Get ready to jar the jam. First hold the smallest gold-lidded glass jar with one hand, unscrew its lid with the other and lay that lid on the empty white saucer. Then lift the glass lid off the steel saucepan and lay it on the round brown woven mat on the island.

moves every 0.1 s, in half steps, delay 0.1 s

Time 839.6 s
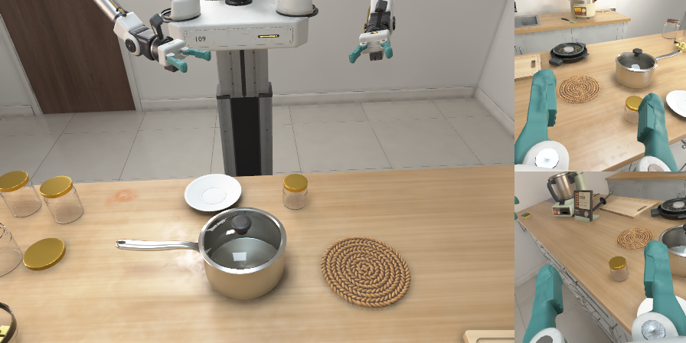C538 R463598477581507442442498419072e377542547 L567599479464507407410526536072e587539581

hold
L498498501e501508507
Le501520520
Le500530526
R503500500500498500500 L498500497503500498500
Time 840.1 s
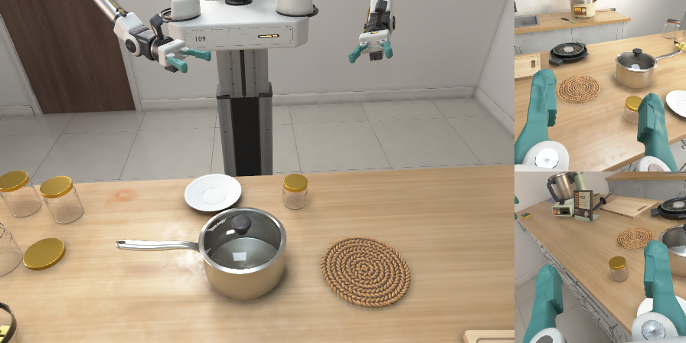C538 R463598477581507442442498418072e377543546 L567599479464507407410526536072e587542584

R506500498501494502500 L492500493508500497500
R514506492502490503500 L483504482515502493500
R520510487505484506500 L476506473523502490500
R526514482506480508500 L471506464529502485500
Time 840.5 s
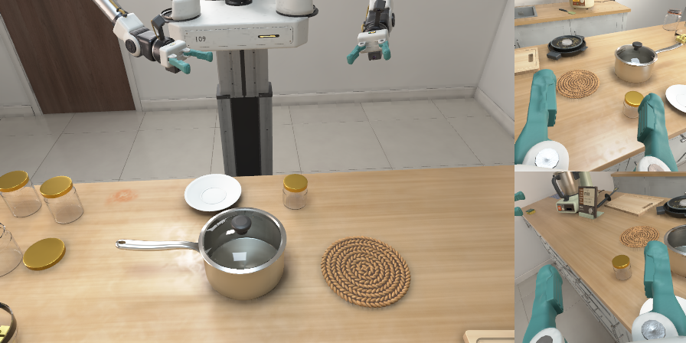C538 R466599476585510448448498415072e379541541 L565600475464517408412526540072e587539582

R531514481506476508500 L469506458533504484500
R535516480506476508500 L465506459535504483500
R538518477507476509500 L463504463535502483500
R542522472506478511500 L456500471535502483500
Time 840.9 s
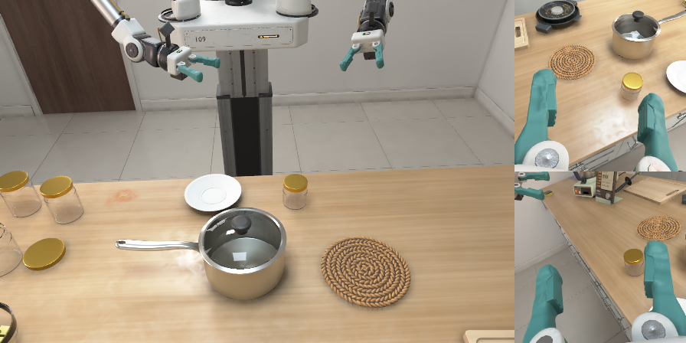C538 R473603471591517463463500407072e385539528 L558601467465542416416525548072e586532572

R546524471506478511500 L450498476535504483500
R549524469506482511500 L451498477532502482500e481462441
R551524464506488511500 L450500479532502482500e490480446
R554526462504494512500 L451502480533504484500e489486442
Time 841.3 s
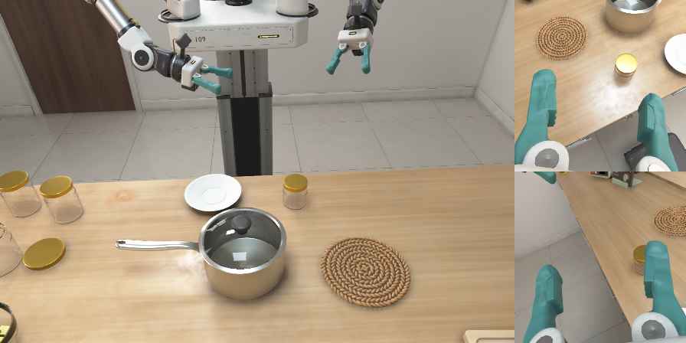C538 R482607465594524476475501403072e391539517 L550601462470562428419524554072e583524563

R557526462503500510500 L452502482536506484500e480482434
R556526461502506509500 L453500479535504483500e482490430
R552526459502512506500 L456500477535502483500e484496426
R549524459501518504500 L459500474533502484500e481500418
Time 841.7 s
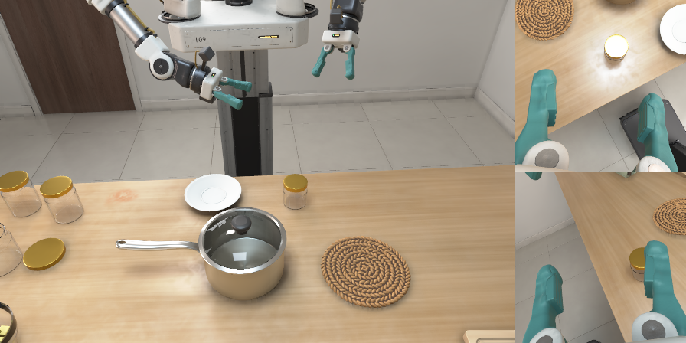C538 R495614456592531475473502404072e400546505 L539602457477583448424518562072e580522546

R547524460498524504500 L459500474533502484500e475506415
R538520464497526502500e478616497 L460500476530504483500e473510422
R532516479500522500500e500568490 L465498479529504485500e471512428
R529512485500520500500e545484469 L467498481527502486500
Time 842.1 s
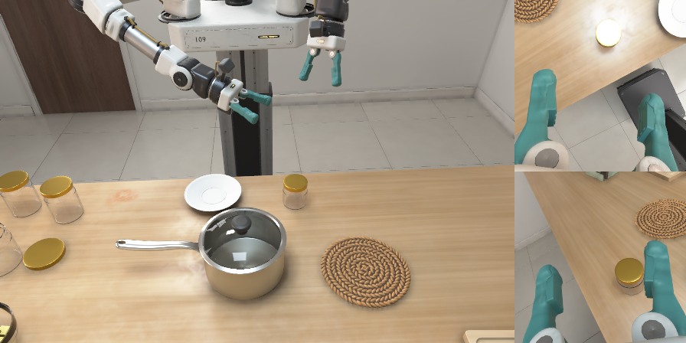C538 R504618448587532462459501409072e399564502 L531602451485594469427511567072e575523531

R527512479498524501500e572440458 L468498479529502485500
R526512472498528501500e577442462 L466500476530502483500
R524512476498526501500 L463500476530504486500
R519510479497524500500 L465498479527502486500
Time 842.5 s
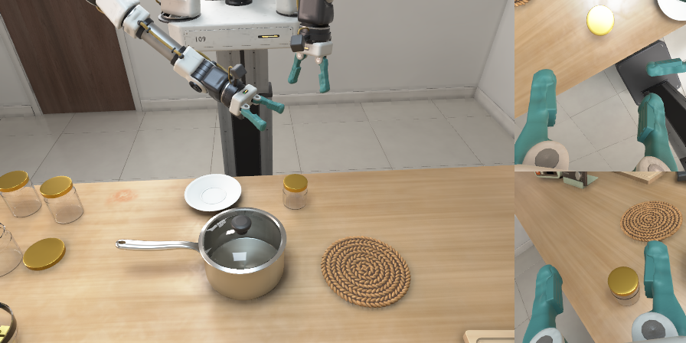C538 R510621444579532448445501417072e413554495 L525603446494599490429503570072e566528516

R513506487497518500500 L473496486520502489500
R508502494500512500500 L481498495512502493500
hold
hold
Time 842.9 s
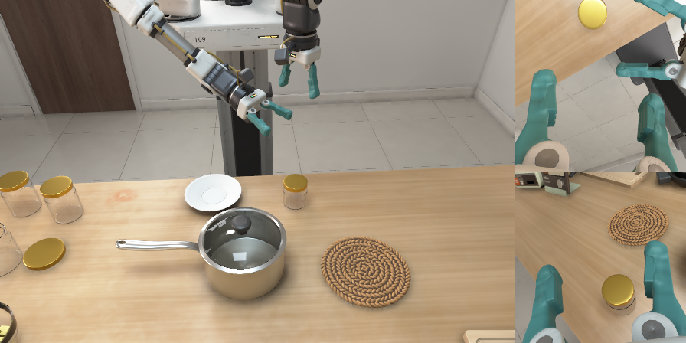C538 R511622441574531441438500422072e419553492 L521603443500600500430499571072e561531509

L501498502
hold
hold
hold
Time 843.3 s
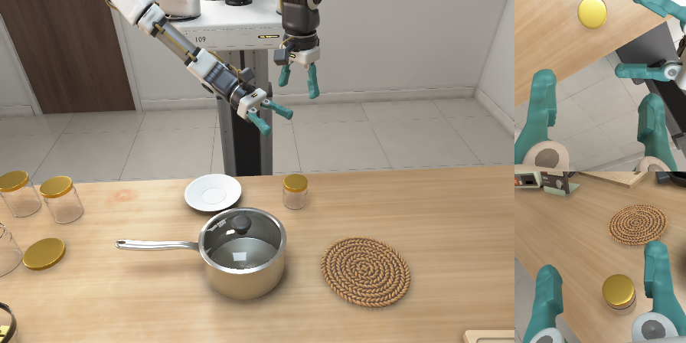C538 R512622441574531441438500422072e419552492 L521603443500600500430500571072e561531509

hold
R499496506 L499496506
hold
L500496503
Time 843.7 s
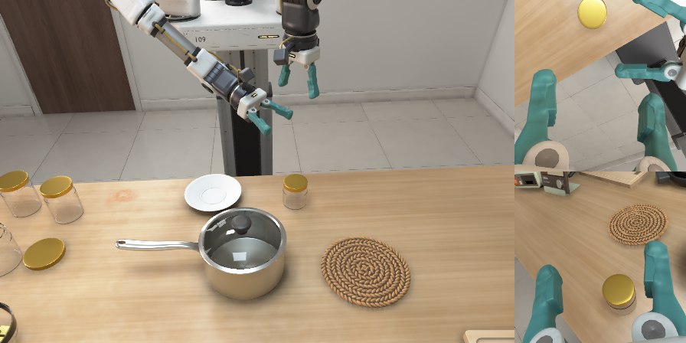C538 R512622442574531441438500422072e419552493 L521602443500600500430500571072e561531509

hold
hold
hold
R500502503 L500502503
R500512503e500518500 L500512503e498518497
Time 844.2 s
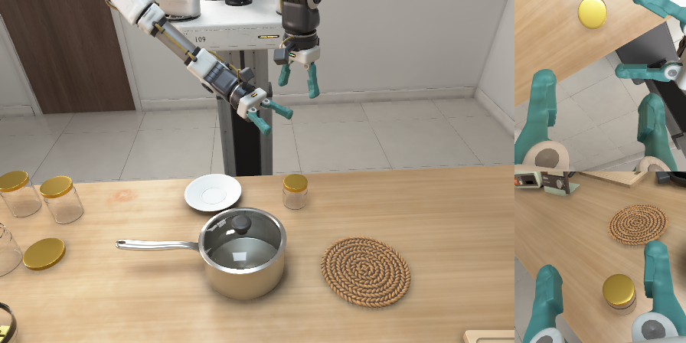C538 R512622442574531441438500422072e419552493 L521602443500600500430500571072e561531509

R500528503e500532500 L498528504e498534497
R500542503e500546500 L500542503e498546497
R498552501e500554497 L500552503e499552496
R498554501e500558497 L500554503e499554496
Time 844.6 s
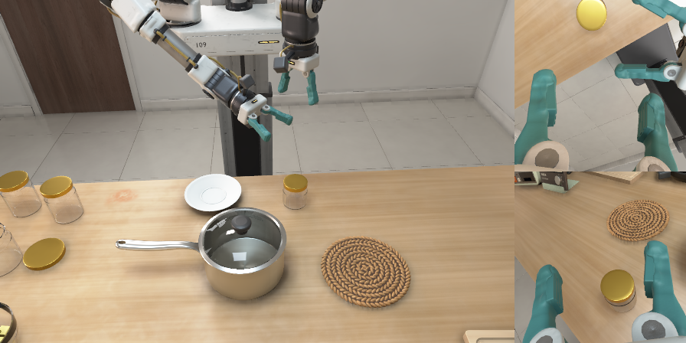C538 R512629442574531441438500422072e419561492 L521609443500600500430500571072e561538509

R500550503e502554499 L500552503e499552496
R500544503e502548499 L500544503e498548497
R500546503e502548499 L500544503e499550496
R500544503e500548500 L500542503e498548497
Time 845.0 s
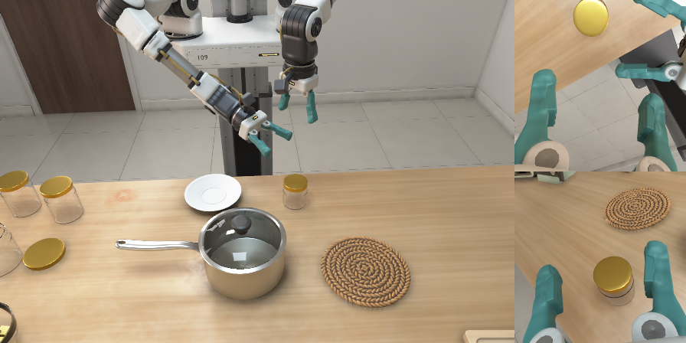C538 R512638442574531441438500422072e419568492 L521619443500600500430500571072e561546509

R500544503e500550500 L500544503e498550497
R500544503e500548500 L498544501e498550497
R500546503e500550500 L498546504e499552496
R500538503e500544500 L500538503e499546498
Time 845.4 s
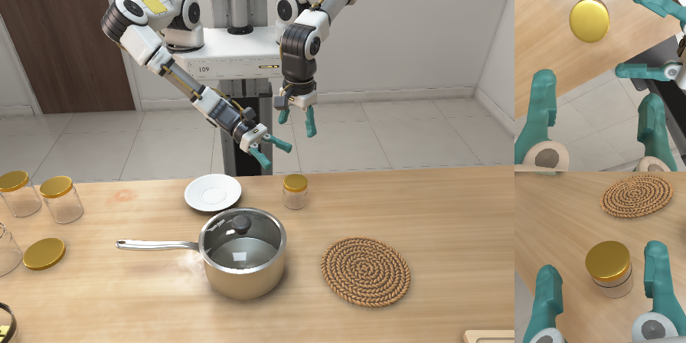C538 R512648442574531441438500422072e419578492 L521628443500600500430500571072e561555509

R500526503e498534501 L500528503e497540500
R500512503e500518503 Le497524500
Re500506500
R498498501
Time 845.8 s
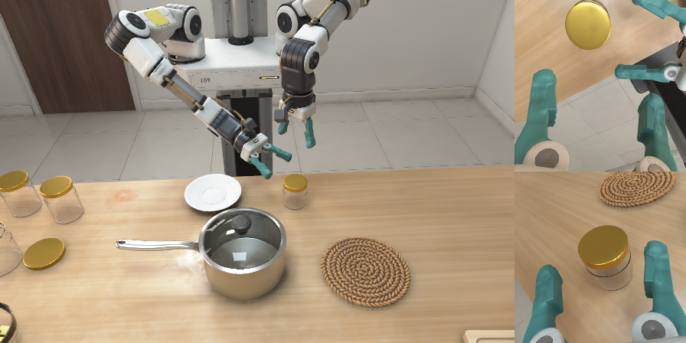C538 R512654442574531441438500422072e419584493 L521634443499600500430500571072e561563509

hold
hold
hold
R503504500499500498500 L500504500500502500500
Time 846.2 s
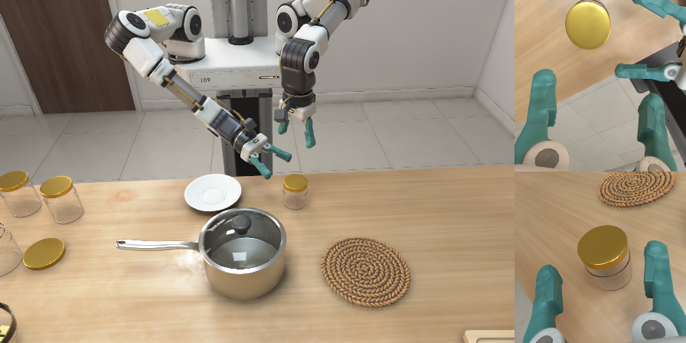C538 R512654442574531441438500422072e419584493 L521634443500600500430500571072e561562509

R508512497498500497500 L499510498500508500500
R515526490493500495500 L499522493500516500500
R522536485492500493500 L498530488500522500500
R526542482494500492500 L498538484499526498500
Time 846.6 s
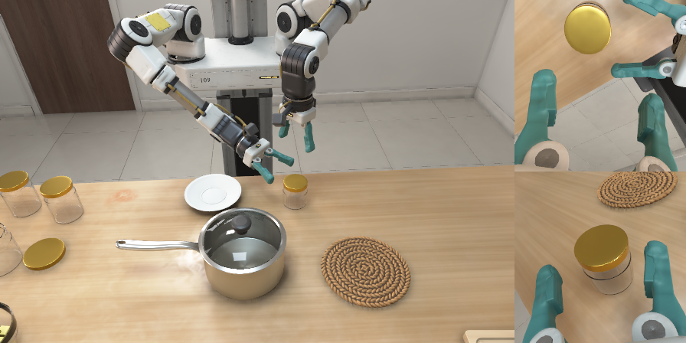C538 R514658439575527440438500422072e421592491 L521638442500600500437499577072e561566507

R526540482494500492500 L498540481499530498500
R523534484 L499542483499532498500
R520526487498500497500 L498542484500530500500
R517520489 L499540486500528500500
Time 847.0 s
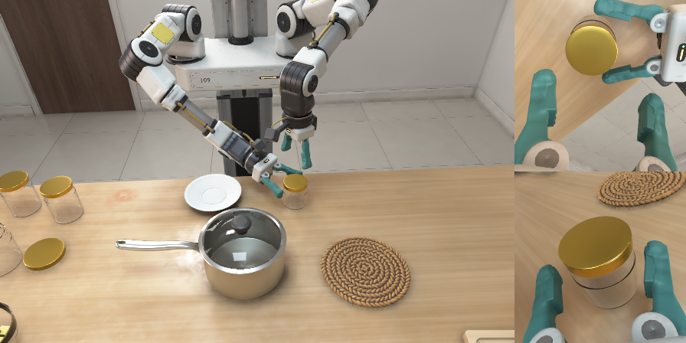C538 R520666435576522439438500422072e426602489 L521647438500600500455500589072e560572502

R515514490 L499534486500526500500
R509508493 L500524490499520498500
R506504495 L498516494499512498500
hold
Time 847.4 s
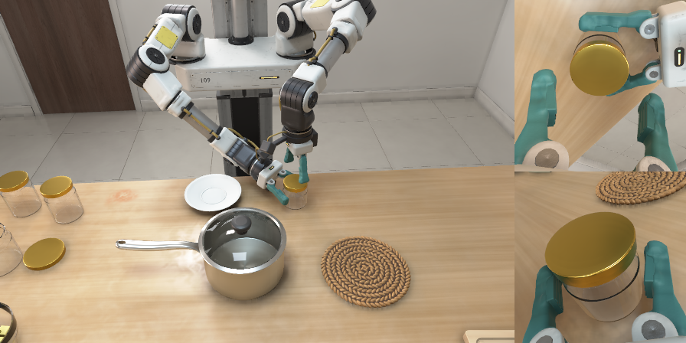C538 R522668433576522439438500422072e428605489 L521652435501600500467500594072e559576500

L498500501498502501500
hold
R500498503500500500478
hold
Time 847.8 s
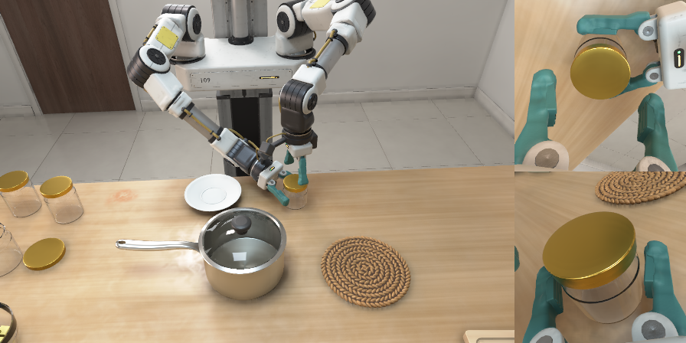C538 R522668433576522439438500422072e428605489 L520653435500600500469500595072e559577500

hold
hold
hold
hold
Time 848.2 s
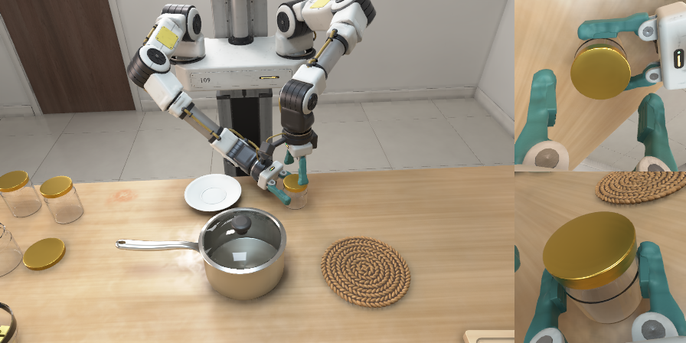C538 R522668433576522439438500422062e429605489 L520653435500600500469500595072e559577500

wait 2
L500504503
L500512503
L500520503
L498526501
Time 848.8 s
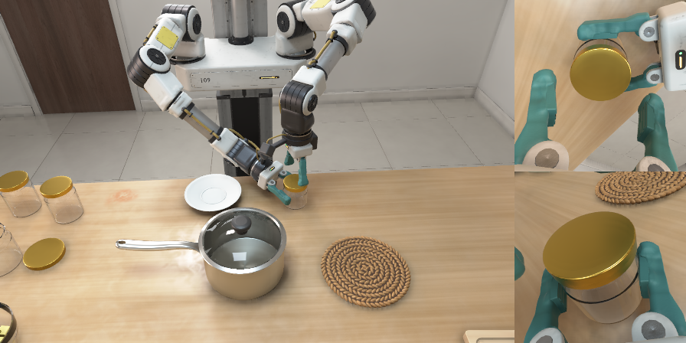C538 R522668433576522439438500422062e429605489 L520654435500600500469500595072e559578500

L498528501
L500526503
L500518503500500500500
L498512504
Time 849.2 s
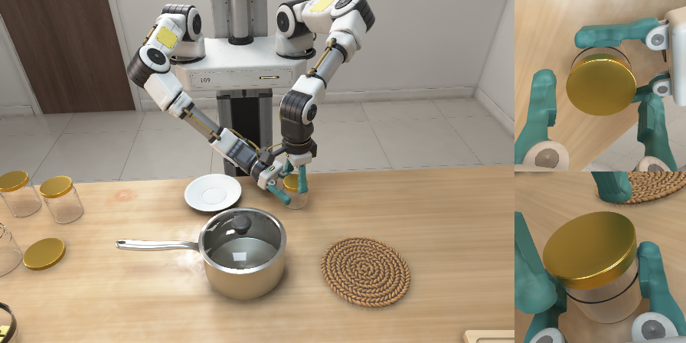C538 R522668433576522439438500422062e428605489 L521661435500600500469500595072e558581498

hold
hold
L500498503
L500498503500500500478
hold
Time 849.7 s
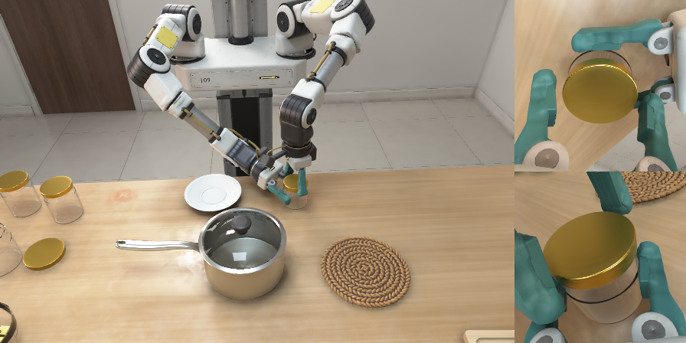C538 R522668433576522439438500422062e429605489 L520662435500600500469500595072e558581498

L498498501
hold
hold
hold
hold
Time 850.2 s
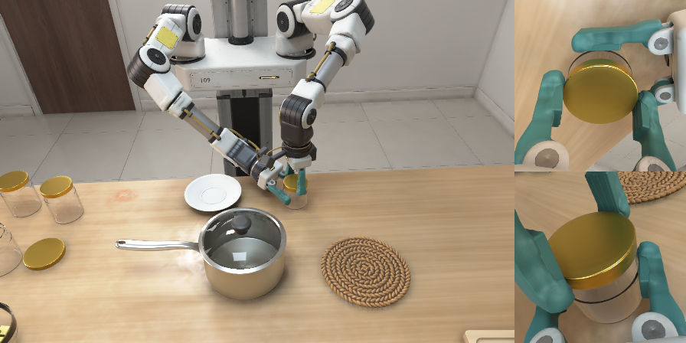C538 R522668433576522439438500422062e429605489 L520662435500600500469500595059e558581498

hold
L500498503500488500500
L500498503500466500500
L498498501500432500500
L498498501500402500500
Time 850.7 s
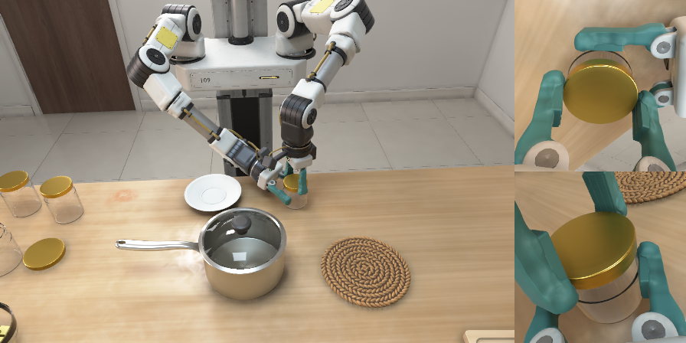C538 R522668434577522441439500421062e428605489 L520662435500600501450500586059e558581498

L498500501500384500500
L498500501500378500500
L498500501500378500500
L498502501500380500500
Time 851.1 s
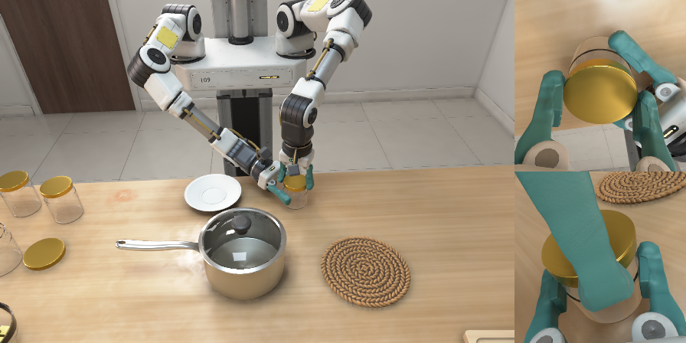C538 R522668434576522439438500422062e429605489 L520661435500600500402500522059e555578498

L498502501500380500500
L498504501500380500500
L498504501500384500500
L500504503500392500500
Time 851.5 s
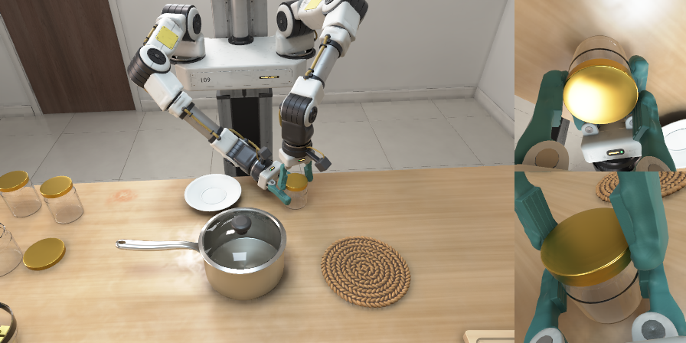C538 R522668434576522439438500422062e429605489 L520661435500600500413500451059e553575498

L500498503500418500500
L500484503500458500500
R498498501500500500510 L500470503
L500462503
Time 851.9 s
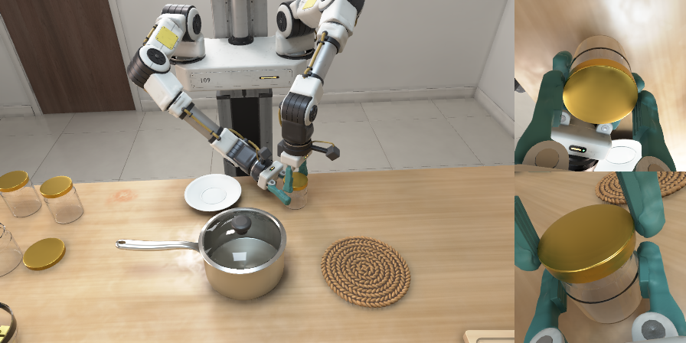C538 R522668433576522439438500422062e428605489 L520659435500600500444500417059e551571499

L500470503500500500500
L500484503
hold
hold
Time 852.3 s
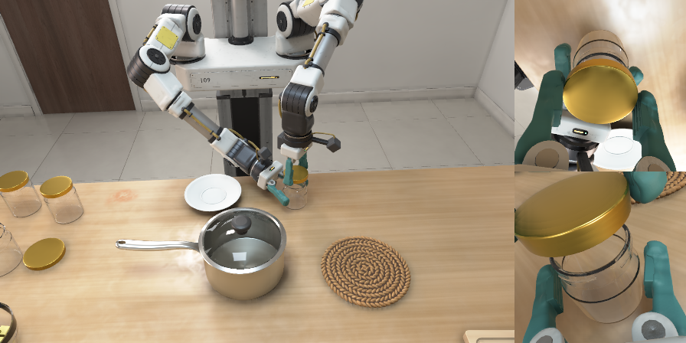C538 R522668433576522439438500422072e428605489 L520655435499600500444500417059e551569500

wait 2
R492492509
R482486517
R467476526
R454468532500502500500
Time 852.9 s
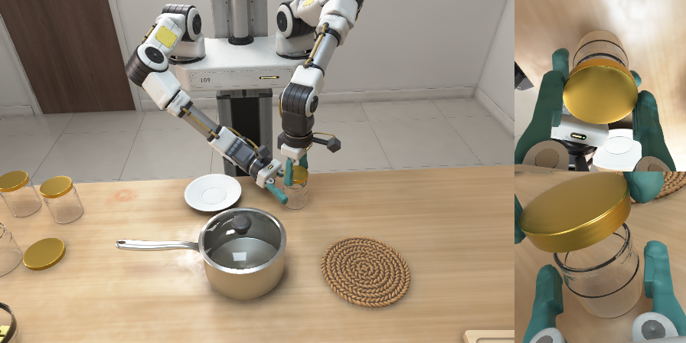C538 R520667435576522439438500422072e425602489 L520655435499600500444500417059e551569500

R438462529500506500500
R425460519502512499500 L497498502
R412460501503518500500 L490496503500504500500
R402462486506522501500e441452532 L477494506500510500500
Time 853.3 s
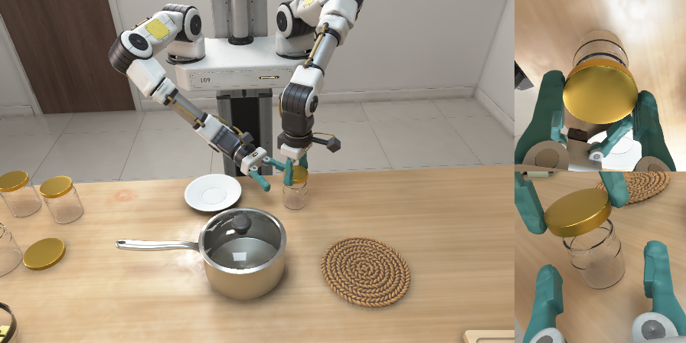C538 R507660440573523435433501426072e414592493 L520655435499600500444500417059e551569500

R396462478506526501500e443458535 L455494508500518500500
R393462478506530501500e450454537 L435494511500526500500
R391464482506530501500e459450538 L422498514499534498500
R388466485507532499500 L416504516499538498500
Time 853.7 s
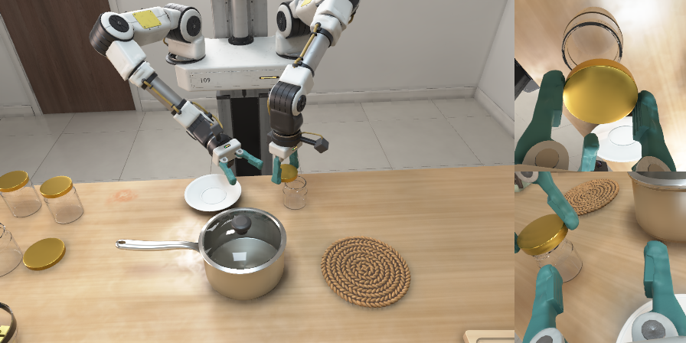C538 R489653436562526426422503437072e406585498 L512654436499600500435500424059e548569499

R388466487507532499500 L411510517500538500500
R390466490506532501500 L410514515500538500500
R388468495506532501500 L410516515498538501500
R389470502506532501500e476458550 L413516516498538501500
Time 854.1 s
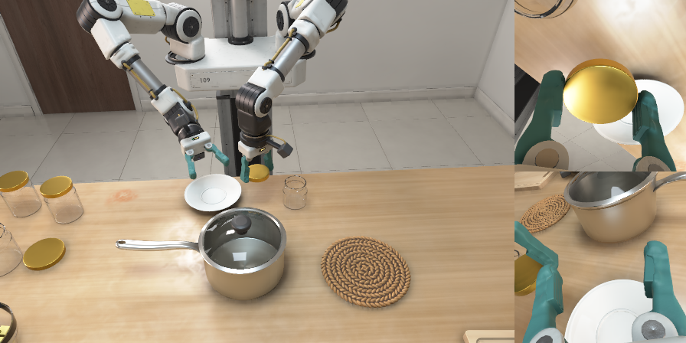C538 R464646433542530415410506457072e398571509 L492657439501600500415501447059e537574494

R387470506507534499500 L416520516498538501500
R388470510507534499500 L418524516500538500500
R388470513506534501500 L429532513500536500500
R388474517507534502500e524438540 L439540510498532501500
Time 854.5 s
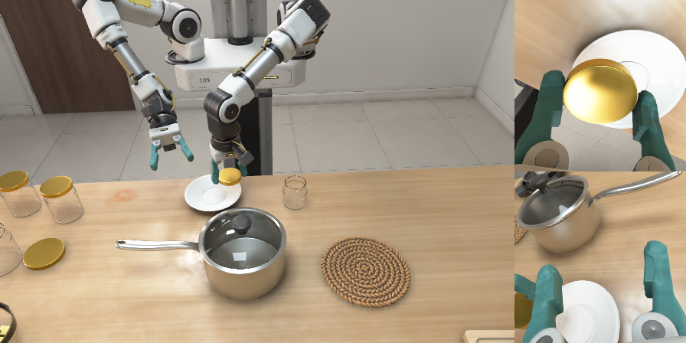C538 R441641434522535409403507479072e395562520 L475661441501600501404501471059e526581492

R397478521507532502500e554426523 L458546508498524501500
R411478520506528501500e572428509 L475548507498516501500
R433480515503522500500e561448503 L491544505
R455484511503516500500e541470500 L498536501500502500510
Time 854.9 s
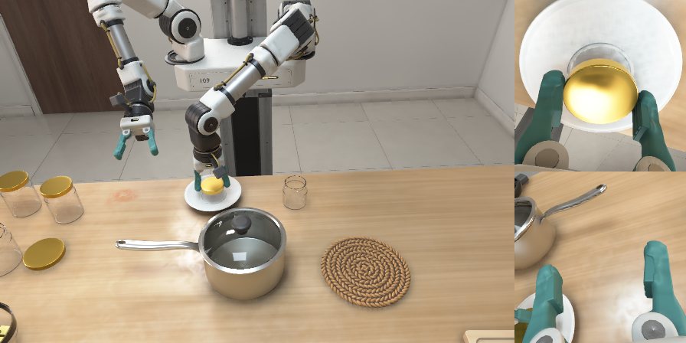C538 R421637437504539408400507499072e406549524 L467671442501600500401501486059e520588491

R477492506e523486500 L501520502500500500508
R492496503e509496498 L501510502
hold
hold
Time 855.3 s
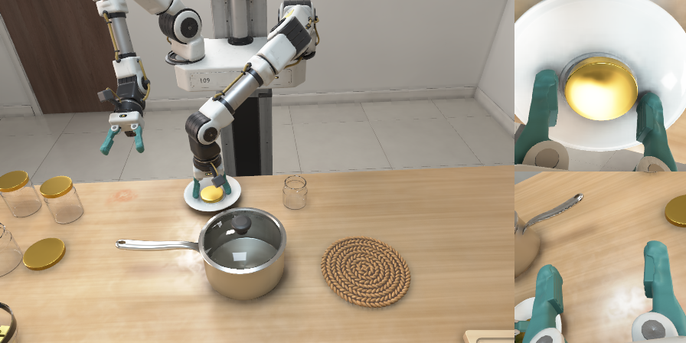C538 R417636438499540408400507504072e409547524 L466675442500600500401500486069e519590491

hold
hold
hold
hold
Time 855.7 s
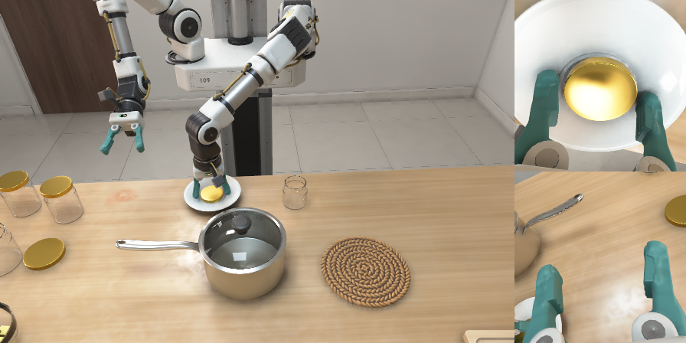C538 R417636438499540408400507504072e409547524 L466675442500600500401500486067e519590491

hold
hold
R506498501
Re509498493
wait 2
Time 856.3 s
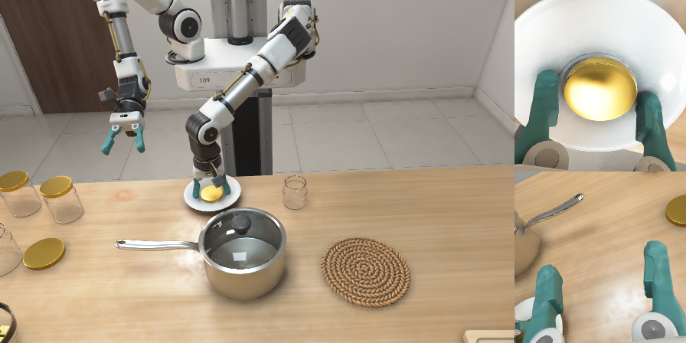C538 R417636438499540408400507504072e409547524 L466675442500600500401500486067e519590491

hold
L504490502
L506476501497500500500
L508454494493502501500
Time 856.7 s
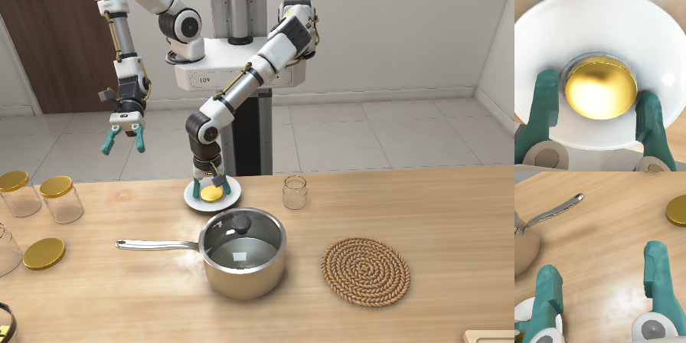C538 R417636438499540408400507504072e410547523 L467673442500600500401500486067e520589491

L510438487486504501500
L514428476477506500500
L519424467469508499500
L522422460463510502500
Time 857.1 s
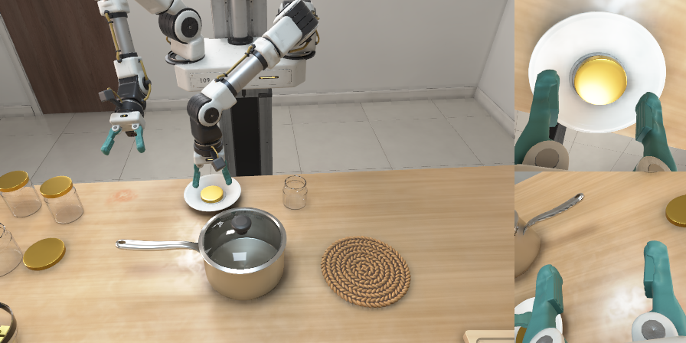C538 R417636438499540408400507504072e410547523 L469660437500599485400498491067e524578493

L523426458460510501500
L525430454460510501500
L529436449460510501500
L532448441460510501500
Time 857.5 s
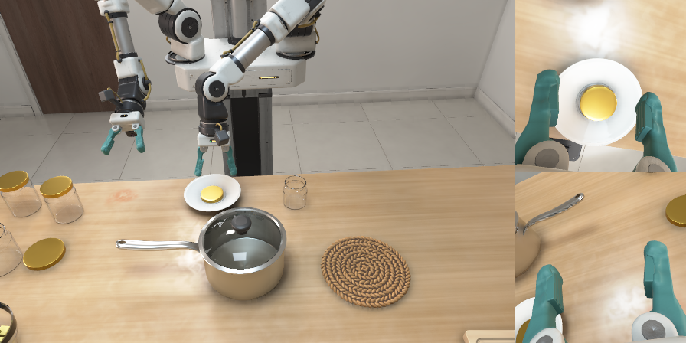C538 R417636438499540408400507504072e410547523 L473647429498592462400496497067e528569496

L536462433460512501500
L538472426460512501500
L543478422458510502500
L543482422457510501500
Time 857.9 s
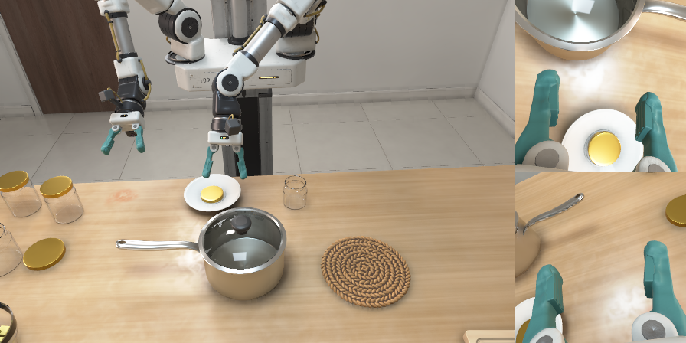C538 R417636438499540408400507504072e410547523 L481640413493576436400496507067e531564499

L543482425458510502500
L538484432463510502500
L535484439466510502500
L528488455473506501500
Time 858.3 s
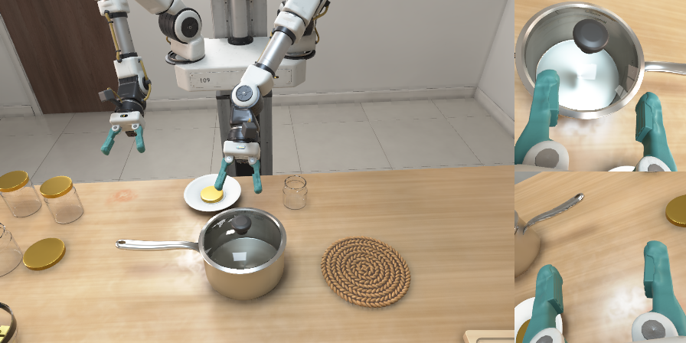C538 R417636438499540408400507504072e410547523 L489637399487557419401499515067e533567497

L519492469481504502500
L512494486
hold
hold
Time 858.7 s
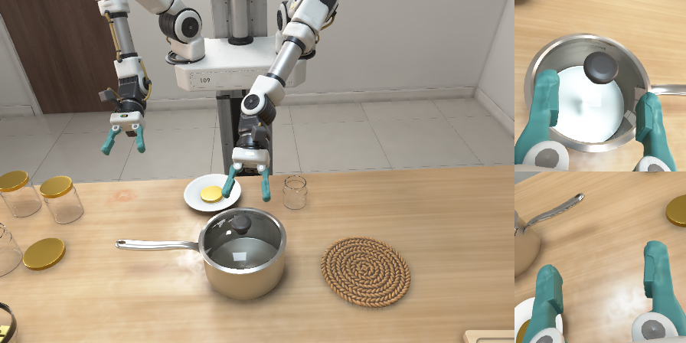C538 R418636438499540408400507504072e410547523 L491636394485551415401500517067e536570496

hold
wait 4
L502500503
hold
hold
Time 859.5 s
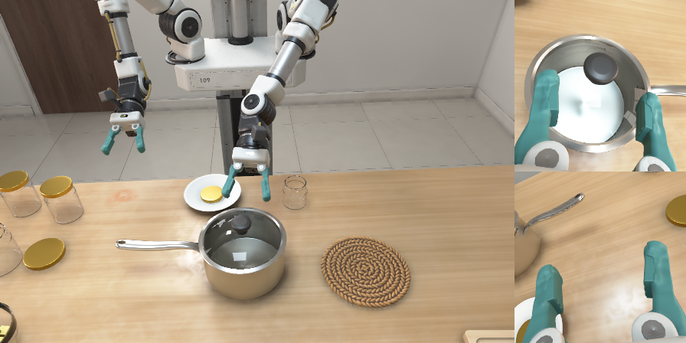C538 R418636438499540408400507504072e410547523 L491636394485551415401500517067e536570496

hold
L499502496500500500489
L497506487
L494514474
L494520464
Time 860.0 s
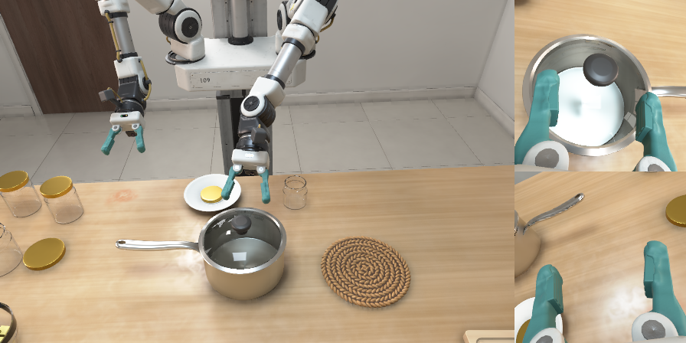C538 R418636438499540408400507504072e410547523 L491637392485551415401500517067e534573495

L492524458
L492524461
L493520469
L495514478
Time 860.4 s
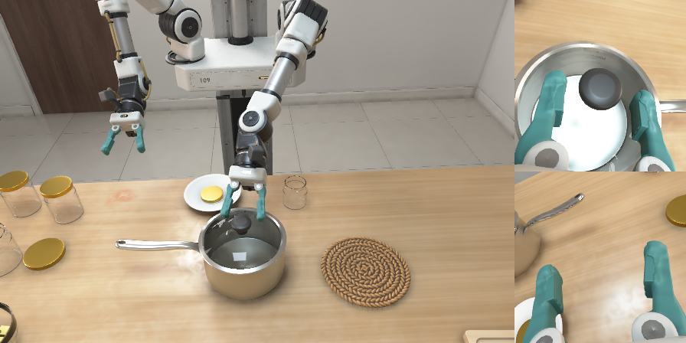C538 R418636438499540408400507504072e410547523 L489643384485551415401500517056e527582492

L497508487
L501504494
L502500499
hold
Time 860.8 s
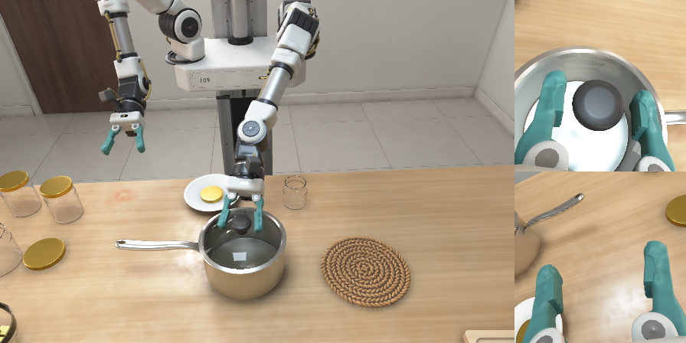C538 R417636438499540408400507504072e410547523 L488644381485551415401500517056e524586491

hold
L502498503497500500470
hold
L502500503500500500500
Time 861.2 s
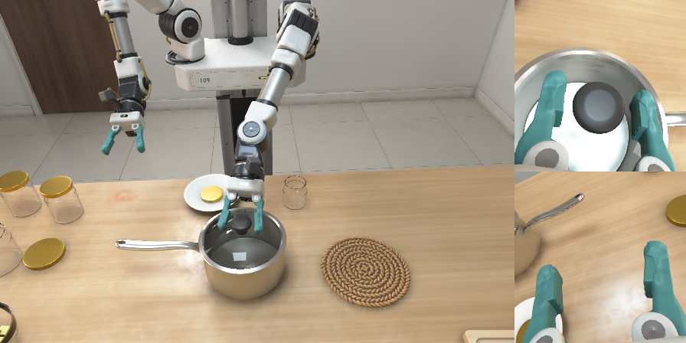C538 R417636438499540408400507504072e410547523 L488644380485550415401500517056e524586491

hold
hold
hold
L502494506
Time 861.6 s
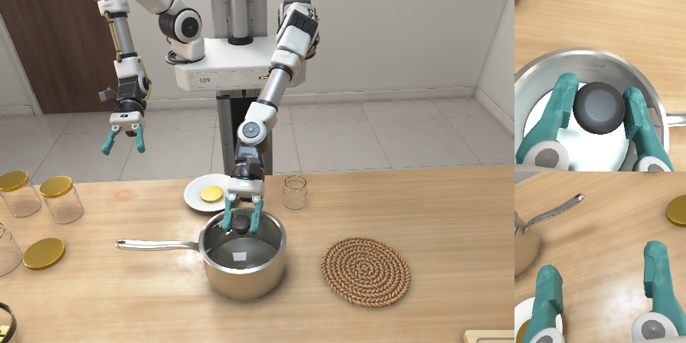C538 R417636438499540408400507504072e410547523 L488645380485550415401500517037e524586491

L502478506
L504460505
L504450505
L502450506
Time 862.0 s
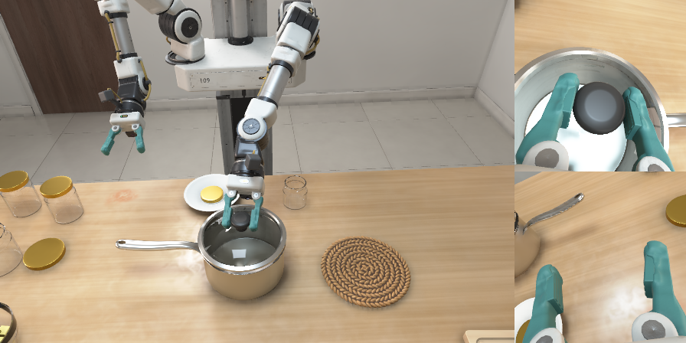C538 R417636438499540408400507504072e410547523 L488640380485550415401500517037e525582492

L501466504
hold
L502496503
hold
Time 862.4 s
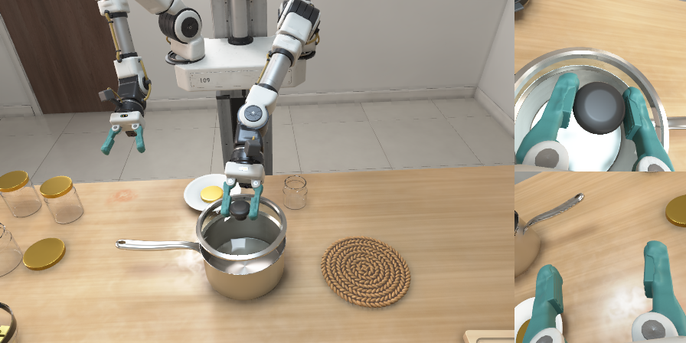C538 R417636438499540408400507504072e410547523 L488635380485550415401500517037e525580492

hold
hold
hold
L503496508
hold
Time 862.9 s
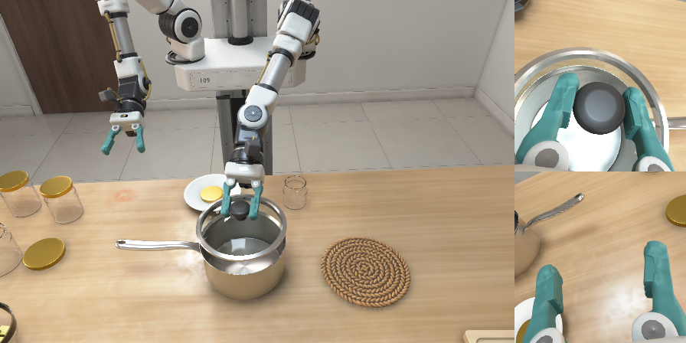C538 R417636438499540408400507504072e410547523 L488635380485550415401500517037e525580492

hold
hold
L514496504500498500500
L531496503500496500500
L560496501500492500500
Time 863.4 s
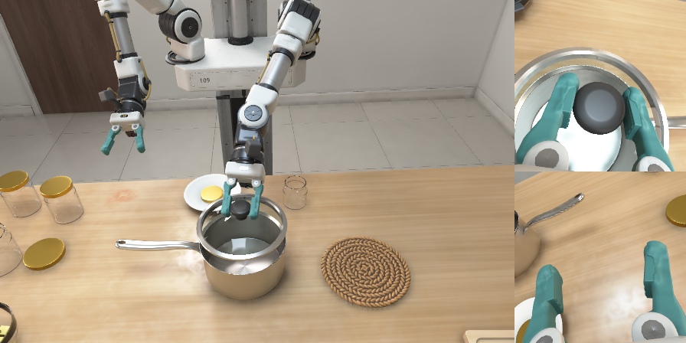C538 R417636438499540408400507504072e410547523 L490635381486550415401500516037e526579493

L581496499500490500500
L600496497500486500500
L607498499500484500500
L611496498498484501500e532492502
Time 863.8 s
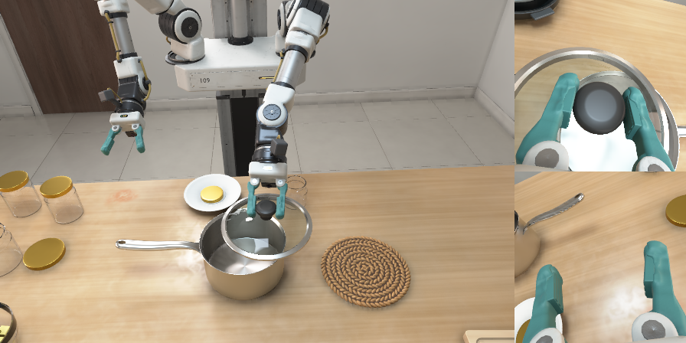C538 R418636438499540408400507504072e410547523 L506635380493551414400500508037e533577493

L613496497498484501500e534496504
L613498497500484500500
L608504498500484500500
L598516498500484500500
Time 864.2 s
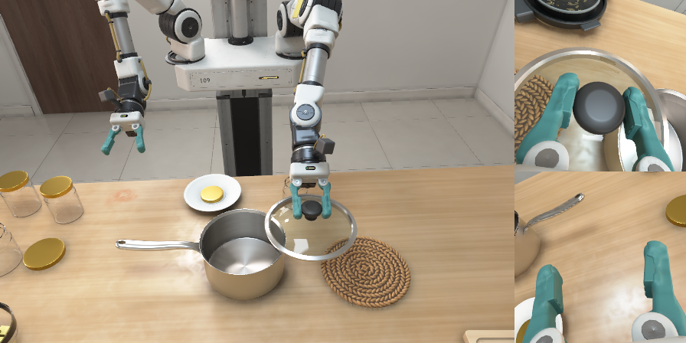C538 R418636438499540408400507504072e410547523 L526635379501550414400500499037e539576494

L591530499499484498500
L577548500500484500500
L565564502500484500500
L552572502500486500500
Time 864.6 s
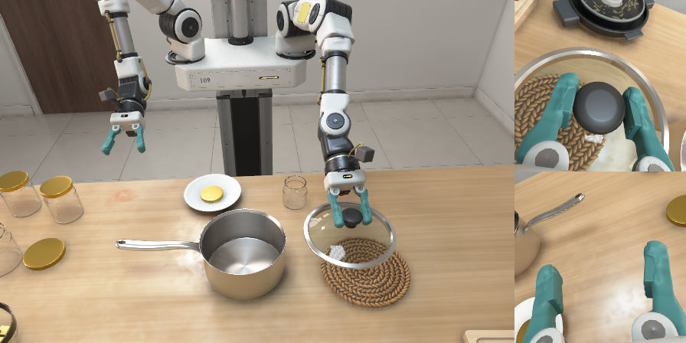C538 R418636438499540408400507504072e410547523 L546643378511550414401500487037e545584493

L545570502499488498500
L534566504500492500500
L519558505500494500500
L507544505
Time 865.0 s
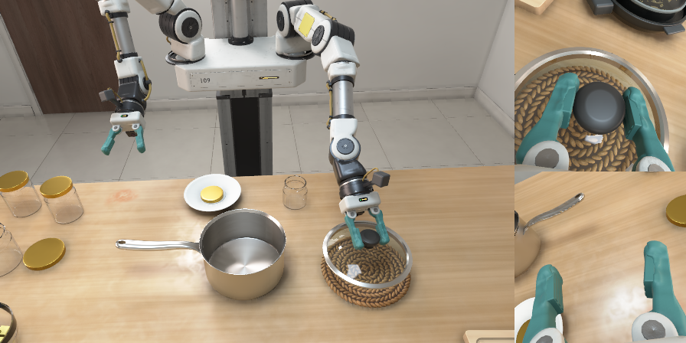C538 R418636438499540408400507504072e410547523 L554656377517550415402500480037e546594492

L499534506500498500523
L497520505
L497510505
hold
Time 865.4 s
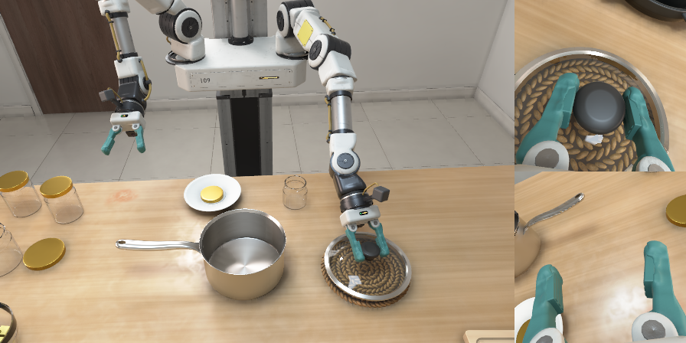C538 R418636438499540408400507504072e410547523 L555664377519551416402500478037e545602491

hold
hold
hold
hold
hold
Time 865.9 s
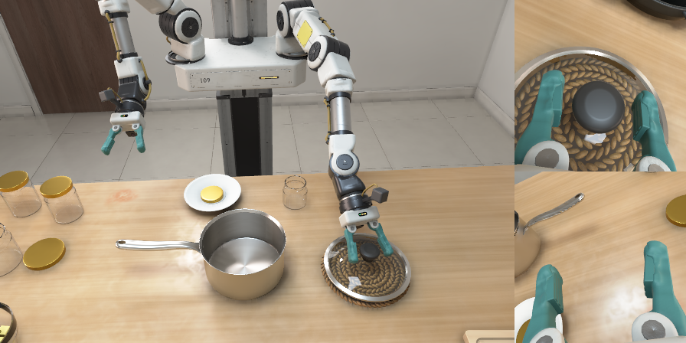C538 R418636438499540408400507504072e410547523 L555664377519551416402500478060e544602491

L501498504
hold
L500492513
L497482522
L493466539
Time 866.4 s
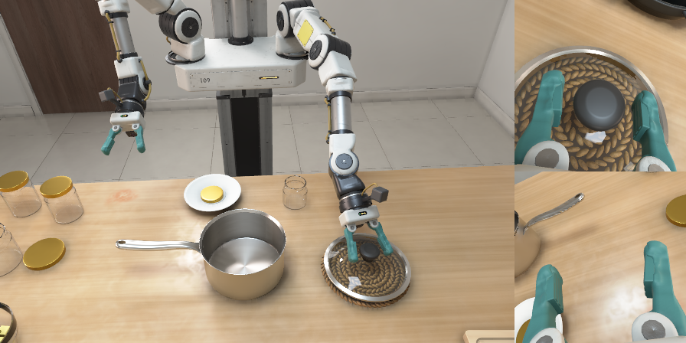C538 R418636438499540408400507504072e410547523 L554663379519551416402500478060e547599492

L490452554
L487436567
L488428571
L486426570e522404541
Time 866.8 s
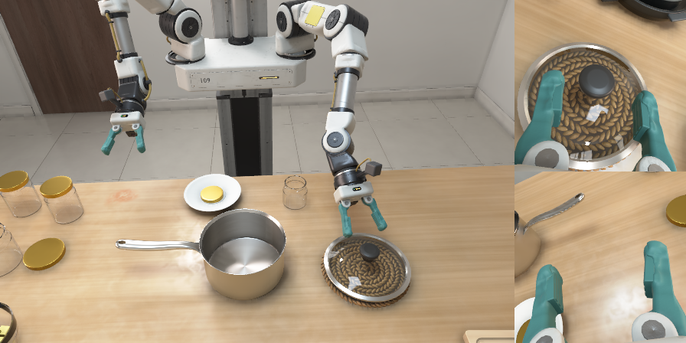C538 R418636438499540408400507504072e410547523 L552652390519550416402500478060e556581498

L489432563e510416538
L492448547500500500500e504438530
L494466531
L497482515
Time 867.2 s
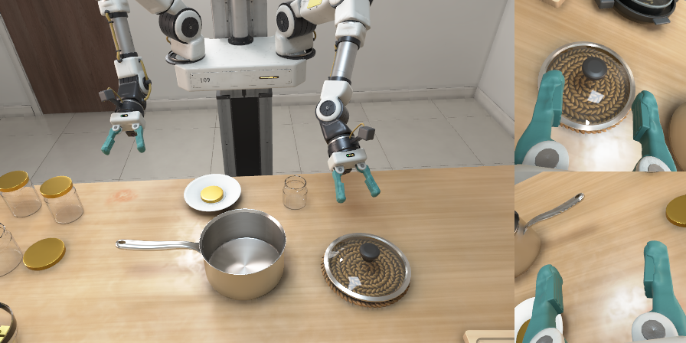C538 R418636438499540408400507504072e410547523 L550641400519550415402500479060e558567504

hold
hold
hold
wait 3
L500498500
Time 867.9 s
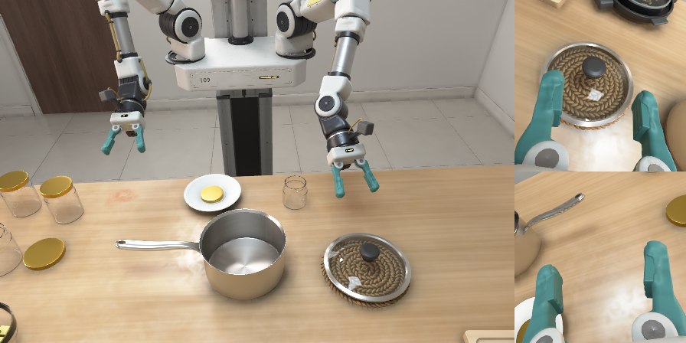C538 R418636438499540408400507504072e410547523 L550640400519550416402500478060e558566505

hold
L498498501
hold
hold
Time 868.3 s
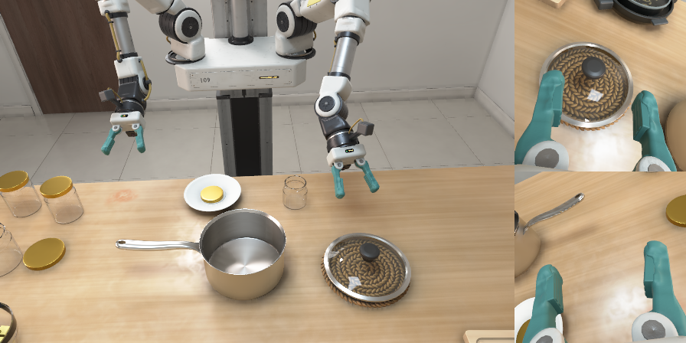C538 R418636438499540408400507504072e410547523 L549640400519550416402500478060e558566504

hold
hold
hold
hold
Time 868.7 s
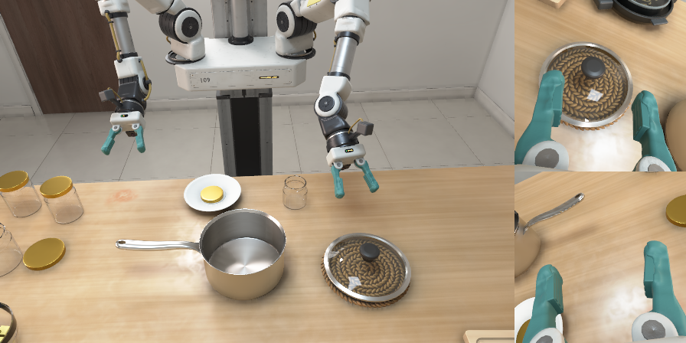C538 R418636438499540408400507504072e410547523 L549640400519550416402500478060e558566504

hold
hold
hold
hold
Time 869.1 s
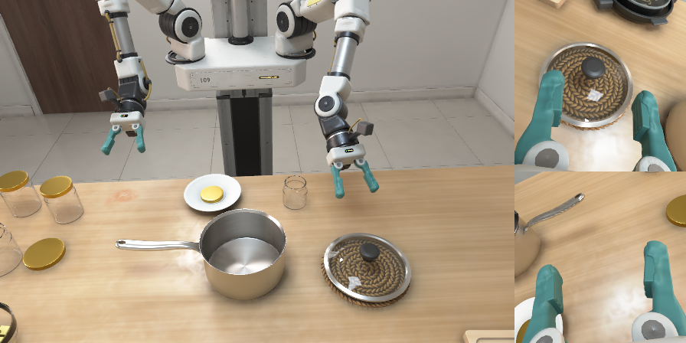C538 R418636438499540408400507504072e410547523 L549640400519550416402500478060e558566504

done
